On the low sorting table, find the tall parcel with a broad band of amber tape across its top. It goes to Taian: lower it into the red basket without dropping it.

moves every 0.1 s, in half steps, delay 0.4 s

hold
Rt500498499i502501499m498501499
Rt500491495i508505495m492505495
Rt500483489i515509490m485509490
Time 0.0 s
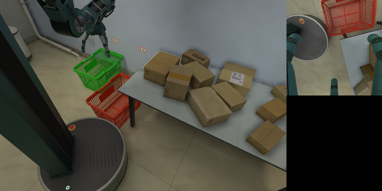C546 R442618449500600500597500523148t500416653i573542653m427542653e438558391

Rt500480486i518511487m482511487
Rt500484488i515508489m485508489
hold
Rt500498497
hold
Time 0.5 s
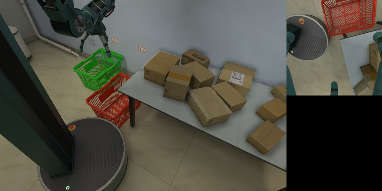C546 R442618449500600500597500523148t500399642i586550644m414550644e438558391

hold
R516498501500506500500
R538494502502516499500
R562490504503524498500
R578488506505530497500
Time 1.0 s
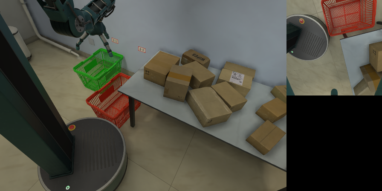C546 R442618449500600500597500523148t500392635i594555638m406555638e438558391

R591484506503534498500
R600480505503536498500
R606476503503536498500
R608474499502536496500
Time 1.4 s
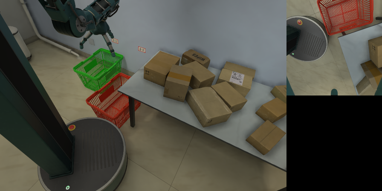C546 R451616450501600502599499511148t500392635i595555637m405555637e441558391

R608470496500536497500
R607468495502534499500
R607464492503534500500
R606462490500532500500
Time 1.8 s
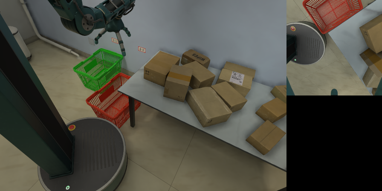C546 R472612451503600504599498486148t500392635i595555637m405555637e450555393

R605458489500530500500
R603456485502530499500
R600456482503528500500
R599452480503528500500
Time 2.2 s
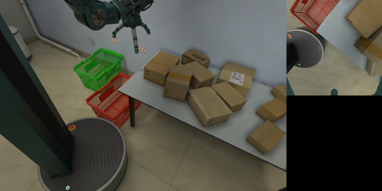C546 R494605450504600504592498462148t500392635i595555637m405555637e461550396

R598450479502528499500
R597448477502528499500
R593446475502526499500
R592444474502526499500
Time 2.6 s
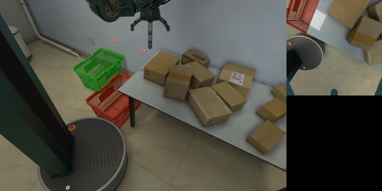C546 R515596447503600504582499443148t500392635i595555637m405555637e475543397

R585446474503526498500
R576450475503524498500
R564458479502520496500
R553464482502516496500
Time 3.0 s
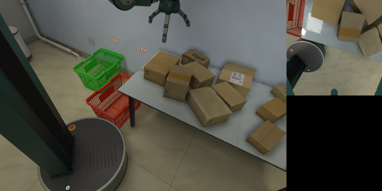C546 R535585442504600504570500428148t500392635i595555637m405555637e488532396

R535476487500510497500
R516488496
R503498500500502500500
R500500500
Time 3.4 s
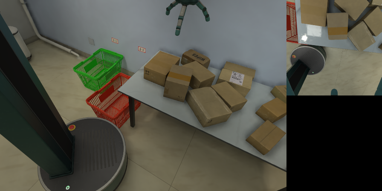C546 R550576437507600505558501418148t500392635i595555637m405555637e496524394

hold
R500502500
R500508500e500510500
R498518501e500520500
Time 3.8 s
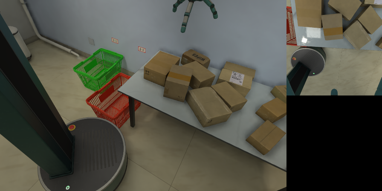C546 R553573436507600506555501416148t500392635i595555637m405555637e497522394

R500528500e500530500
R500534500e500536500
R500542500e500542500
R500550500e500546500
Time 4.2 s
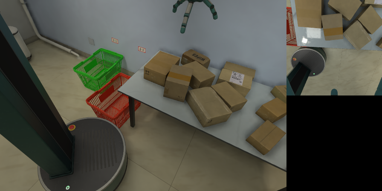C546 R553575436507600506554501416148t500392635i595555637m405555637e497524394

R500558500e500548500
R500556500e500548500
R500548500e500546500
R500544500e500546500
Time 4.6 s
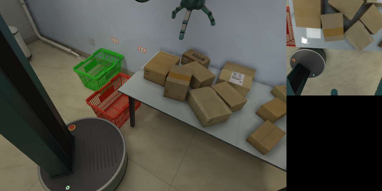C546 R553584436507600506554501416148t500392635i595555637m405555637e497532394

R500542500e500546500
R500544500e500546500
R500546500e500546500
R500546500e500546500
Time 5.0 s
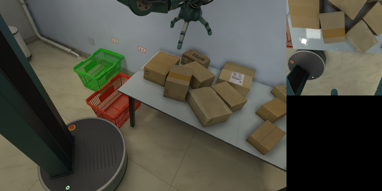C546 R553595436507600506554501416148t500392635i595555637m405555637e497542394

R500548500e500546500
R500544500e500546500
R500544500e500546500
R500544500e500546500
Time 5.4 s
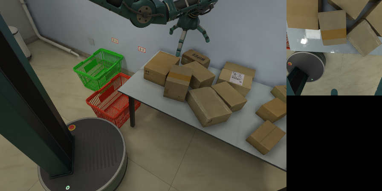C546 R553604436507600506554501416148t500392635i595555637m405555637e497551394

R499548498e500546500
R499544498e500544500
R500540500e500542500
R500540500e500542500
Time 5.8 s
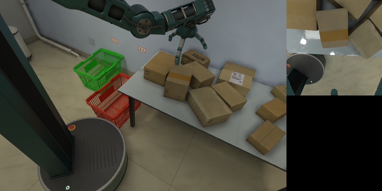C546 R553614436507600506554501416148t500392635i595555637m405555637e497561394

R500542500e500542500
R500544500e500542500
R500542500e500542500
R500540500e500542500
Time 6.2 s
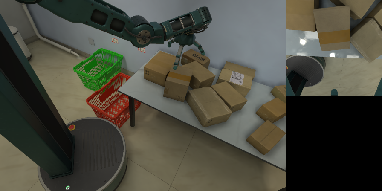C546 R553622436507600506554501416148t500392635i595555637m405555637e497569394

R500540500e500542500
R500542500e500544500
R500544500e500544500
R500542500e500544500
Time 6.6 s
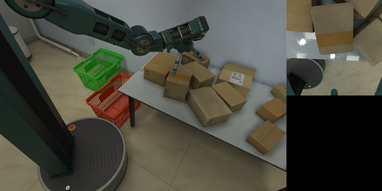C546 R553631436507600506554501416148t500392635i595555637m405555637e497578394

R500536500e500542500
R500526500e500538500
R500516500e500524500
hold
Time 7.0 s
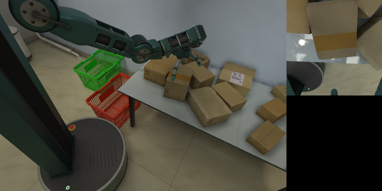C546 R553640436507600506554501416148t500392635i595555637m405555637e497587394

hold
hold
hold
R504526499t500502502i498499501m502499501
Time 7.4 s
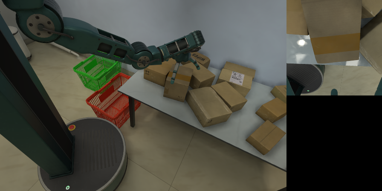C546 R553644436507600506554501416148t500392635i595555637m405555637e497592394

R506548498500498500500t500505505i495497503m505497503
R505560497
R502556499t500504504i496497503m504497503
R500548500t500505504i496498503m504498503
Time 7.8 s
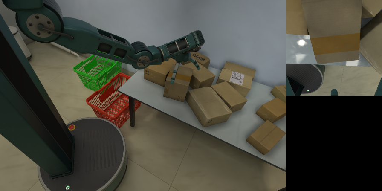C546 R553645436507600506554501416148t500392636i594554638m406554638e497592394

R501538502i496498502m504498502
R501524502
R500510500t500501500i496498502m503498502
Rt500503501i493496504m507496504
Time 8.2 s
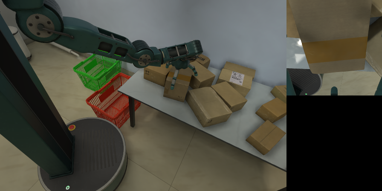C546 R554657436507600506555501417148t500398641i589551641m411551641e498590394

Rt500501501i499499501m501499501
Rt500507504i492495505m509495505
Rt500502502i500500501m500500501
Rt500507505i496497505m505497505
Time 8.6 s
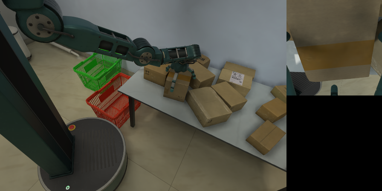C546 R554660436507600506555501417148t500402643i583548644m416548644e499589395

Rt500509506i494497505m506497505
Rt500510505i491495505m509495505
Rt500509503i499500500m510494503
Rt500496498m509495502
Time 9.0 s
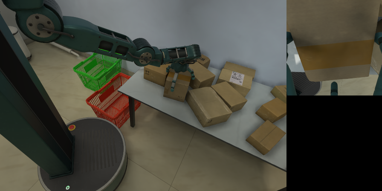C546 R554660436507600506555501417148t500407647i580546647m420546647e499589394

hold
Rm504497500
Rt500509504i489494505m510494503
Rt500520506i477487507m521488503
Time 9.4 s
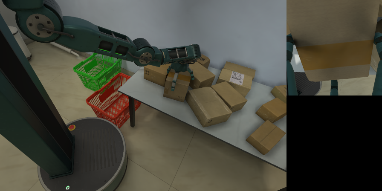C546 R554660436507600506555501417148t500413651i579545649m432539652e499589395

Rt500526507i467481508m530482502
hold
Ri469482507
Rt500523505m513492499
hold
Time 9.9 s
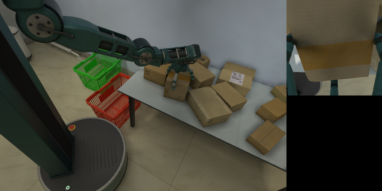C546 R554660436507600506555501417138t500415651i576544650m448530656e499589394

hold
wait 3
R498478501
R498452501i469481507
R502422503t501523505i470481507
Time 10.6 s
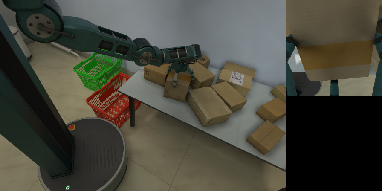C546 R554659436507600506555501416135t500415651i575544650m453527656e499588394

R501400502t501523505i470481507
R500390500t501523505i470481507
R500390500t501522505i470480507m514493499
R500402500t501522505i470480507m514493499
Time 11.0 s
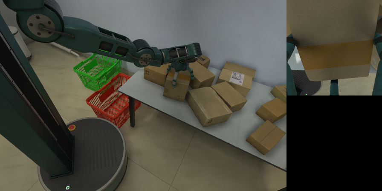C546 R554654436507600505555501417135t500415651i575543650m453527656e498591394

R500420500t501522505i470480507m514493499
R500452500t501523505i470480507m514493499
Rt501523505i470480507m514493499
Rt501522505i470480507m514493499
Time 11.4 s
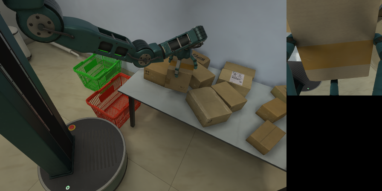C546 R554634436507600505555500417134t500415651i575543650m453527656e499589395

Rt501522505i471480507m514493499
R497494502t501522505i471479507m514493499
R485490520503504498500t501522505i471479507m514493499
R470486544503506498500t501522505i471479507m514494499
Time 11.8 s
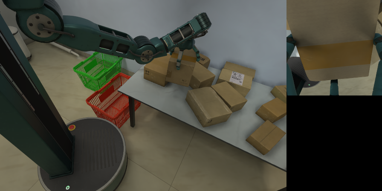C546 R554626436507600505555500417134t500415651i575543650m453527656e500587395

R456484561502508499500t501522505i471479507m514494499
R444482570500510497500t501522505i471479507m514494499
R432482573502510499500t502522505i471479507m514494499
R423480575503508498500t502522505i471479507m514494499
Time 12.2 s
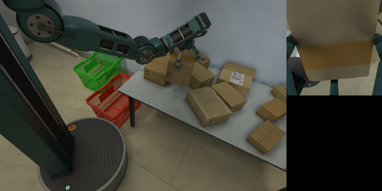C546 R552626438507600505554501416134t500415651i575543650m453527656e498588397

R416480572503508498500t502522505i471478507m514494499
R410480570502508499500t502522505i472478507m514494499
R405482563503508500500t502522505i472478507m514494499
R402484558503506500500t502522505i472478507m514494499
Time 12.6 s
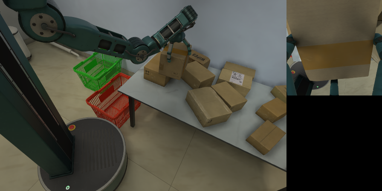C546 R540623453508600504548500412134t500415651i575543650m453527656e491594405

R399488551502504499500t502522506i472478507m514494500
R395490546502504499500t502522506i472478507m513494500
R394494541t502522505i472478507m513494499
R392498538502502499500t502523505i472478507m513494499
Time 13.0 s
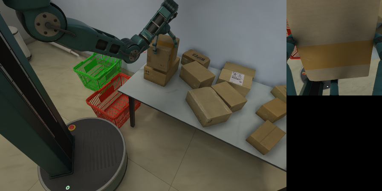C546 R522621467509600504543500410134t500415651i575543650m453527656e480599413

R392504531502502499500t502523505i472478507m513494499
R389508528t502522505i472478507m513495499
R390516522503502500500t502522505i472478507m513495499
R392524518t502522505i472478507m513495499
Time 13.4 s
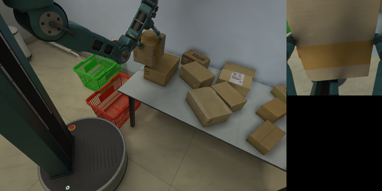C546 R500620476509600504541500409134t500415651i575543650m453527656e468605418

R396536513t502522505i472477507m512495499
R401546510502500499500t502522505i472477507m512495499
R407560505t502522505i472477507m512495499
R415570502502502499500t502522506i472477507m512495500
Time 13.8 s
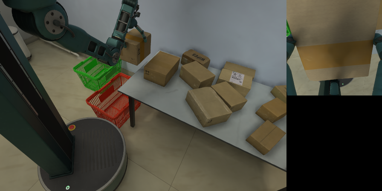C546 R477623481509600504539500408134t500415651i575543650m453527656e455611419

R430580499t502522506i472477507m512495500
R443586496502504499500t502522506i472477507m512495500
R461588494t502523505i472477507m512495499
R472582495503504500500t502523505i472477507m512496499
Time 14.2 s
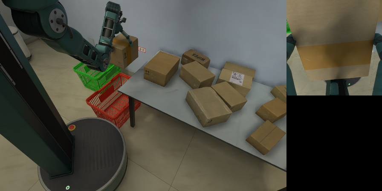C546 R458635483509600504539500408134t500415651i575543650m453527656e442618413

R485572496t502523505i473477507m511496499
R490564497502502499500t502522505i472477507m511496499
R495552496503502498500t502522505i473477507m511496499
R498540497503502498500t502522506i473477507m511496500
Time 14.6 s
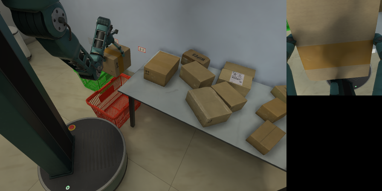C546 R447654483509600503536500407134t500415651i575543650m453527657e436624404

R500520497t502522506i473477507m511496500
R500504500t502522506i473476507m511496500
Rt503523506i473476507m511496500
Rt503523505i473476507m511496499
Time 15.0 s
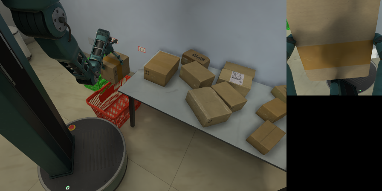C546 R445667482509600503535500406135t500415651i575543650m453527656e435626400

Rt503523505i473476507m510496499
Rt503523505i473476507m510496499
Rt503522506i473476507m510497500
R500492500t503522506i473476507m510497500
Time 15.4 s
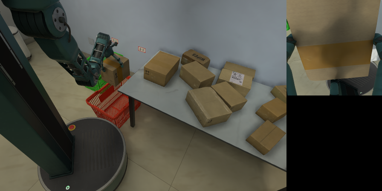C546 R445669482509600504534500406135t500415651i575543650m453527656e435626400

Rt503522506i473476507m510497500
Rt503523506i473476507m510497500
Rt503523506i473476507m510497500
Rt503523505i473476507m510497500
R500496497t503523505i473476507m510497500
R500504497t503523506i473476507m509497500e500510500
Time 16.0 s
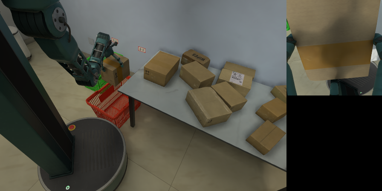C546 R445669482509600504534500406135t500415651i575543650m453527656e435626400

R500516500t503522506i473475507m509497500e500522503
R500528500t503522506i473475507m509497500e500534503
R500536500t503523506i473475507m509497500e498540501
R499544498t503523506i473475507m509497500e499544498
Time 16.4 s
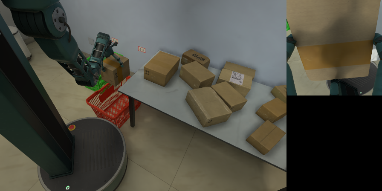C546 R445670482509600504534500406135t500415651i575543650m453527657e435626399

R499546498t503523506i473475507m509497500e499544498
R499542498t503523505i473475507m509498500e500542500
R500538500t503523505i473475507m509498500e500542500
R500538500t503523506i473475507m509498500e500542500
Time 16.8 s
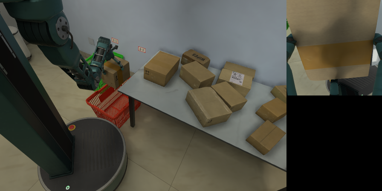C546 R445678482509600504534500406135t500415651i575543650m453527657e435634399

R500536500t503522506i473475507m508498500e500542500
R499532498t503522506i473475507m508498500e498542501
R500534500t503523506i473475507m508498500e500542500
R500536500t503523505i473475507m508498500e500542500
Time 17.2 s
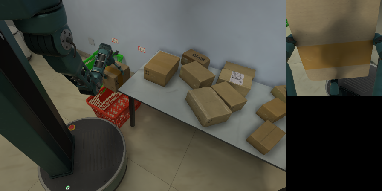C546 R445688482509600504534500406135t500415651i575543650m453527657e435643399

R500536500t503523505i473474507m508498500e500542500
R500536500t503523506i474474507m508498500e500542500
R499534498t503522506i474474507m508498500e500542500
R499536498t503522506i474474507m508498500e500542500
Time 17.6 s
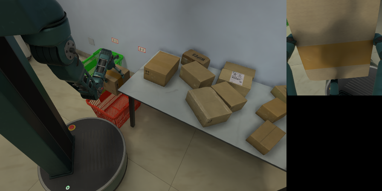C546 R445696482509600504534500406135t500415651i575543650m453527657e435651399

R500536500t503522506i474474507m507498500e500542500
R500538500t503523505i474474507m507499500e500542500
R500534500t503522505i474474507m507499500e500542500
R500534500t503522505i474474507m507499500e500542500
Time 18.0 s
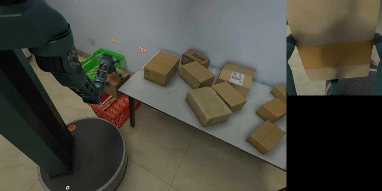C546 R445705482509600504534500406135t500414651i575543650m453527657e435660399

R502536499t503522505i474474507m507499500e500542500
R502536499t503522506i474474507m507499500e500542500
R499534498t503522506i474474507m507499500e500542500
R497528500t503522506i474474507m507499500e500542503
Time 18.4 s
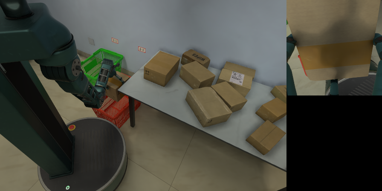C546 R445713482509600504534500406135t500415651i575543650m452527657e435669399

R500518500t503522505i474474507m507499500e500534503
Rt503522505i474473507m507499500e500518503
Rt503522506i474473507m507499500
Rt503522506i474473507m507499500
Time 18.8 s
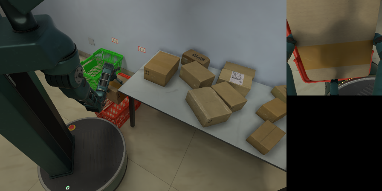C546 R445721482509600504534500406135t500414651i575543650m452527657e435677399

Rt503522506i474473507m507499500
Rt503523506i474473507m506499500
R499498498t503522505i474473507m506499500
R495514496502502499500t503522505i474473507m506499500
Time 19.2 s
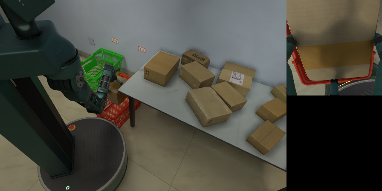C546 R445722482509600504534500406135t500414651i575543650m452527657e435679400

R493536493502504499500t503522505i474473507m506500500
R490558490t503522506i474473507m506500500
R489570488502504499500t503522506i474473507m506500500
R486576488502506499500t503522506i474472507m506500500
R486582483502508499500t503523506i474472507m506500500
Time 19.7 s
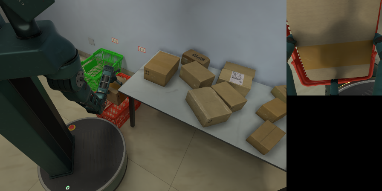C546 R444726481509600503533500406135t500415651i575543650m452527657e435680398

R486580481502508499500t503522505i474472507m506500500
R488576479502508499500t503522505i474472507m506500500
R490570483502508499500t503522506i474472507m506500500
R491564484502506499500t503522506i474472507m506500500
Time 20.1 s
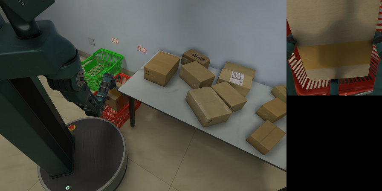C546 R442742479509600503529500404135t500415651i575543650m452527657e433681395

R493558487502504499500t503522506i474472507m506500500
R496552491503504498500t503522506i475472507m506500500
R497548492503504498500t503522505i475472506m506500499
R498544494t503522505i475472507m506500500
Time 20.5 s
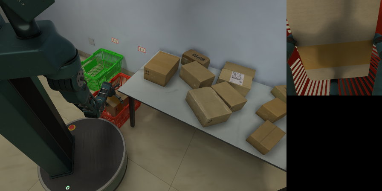C546 R440759475509600501524499403135t500415651i575543650m452527657e432682394

R499536498t503522505i475472507m506500500
R498530501t503522505i475472506m506500500
R500526500t503522505i475472506m506500500
R500520500t503522505i475471506m506500500
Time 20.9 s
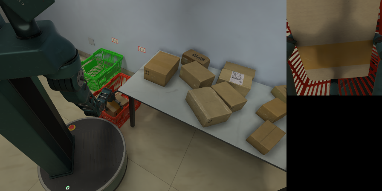C546 R439770473509600501522499402135t500415651i575543650m452528656e432681397

R501510502t503522506i475471507m506501500
Rt503522506i475471507m506500500
Rt503522506i475471507m506500500
Rt503522506i475471507m506500500
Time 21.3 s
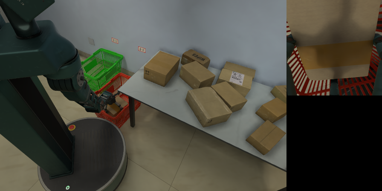C546 R439776473509600502522500402135t500415651i575543650m452528656e433678402

R500506497497500500500t502519505i478476507m505500500
Rt501508503i491491504m502500500
R499504496t500499500i500500501m499500500
R499502496497500500500t500499500i501500500
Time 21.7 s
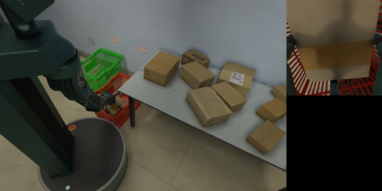C546 R439776473509600503522501402135t500414651i575543650m452528656e433678402

Rt500499500i500500501m498501501
Rt500499500i500500501m498501501
Rt500497500i501501500m495503501
R499486498t500495498i504502497m480511497
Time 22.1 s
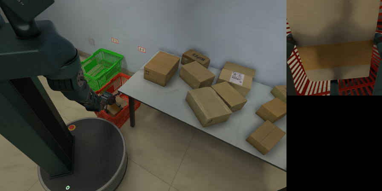C546 R439776473509600503521501402139t500412650i578545649m451528656e433678402

R500466500t500491494i508505493m473515492
R500446500t500494495i506503495m477513491
R501430502t500500499i501501499m486508493
R501416502i497498502m493504495
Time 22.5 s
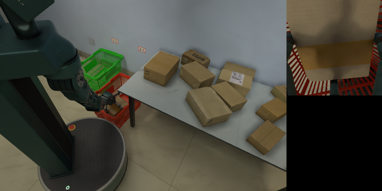C546 R439775473509600502522500402148t500408649i580546648m443533657e433679402

R502402503
R502398503
R501398502
R499408498
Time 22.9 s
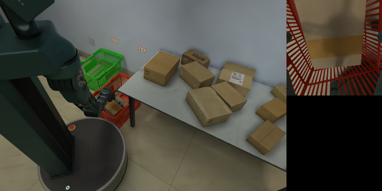C546 R439762473509600502522500402148t500404646i584548645m420546648e432682393

R498424497
R498452497
hold
hold
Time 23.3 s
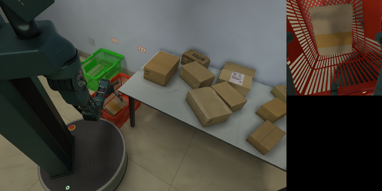C546 R439741473509600502522500402148t500405646i582547646m419547647e432683389

R498500501
hold
hold
hold
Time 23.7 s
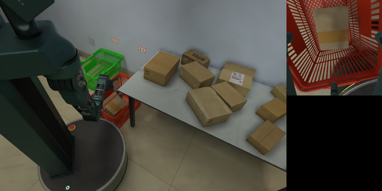C546 R439735473509600502522500402148t500405646i582547646m419547646e432683389

hold
hold
hold
hold
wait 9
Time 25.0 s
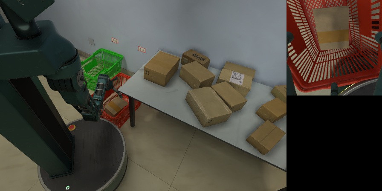C546 R439735473509600502522500402148t500405646i582547646m419547646e431683389

done
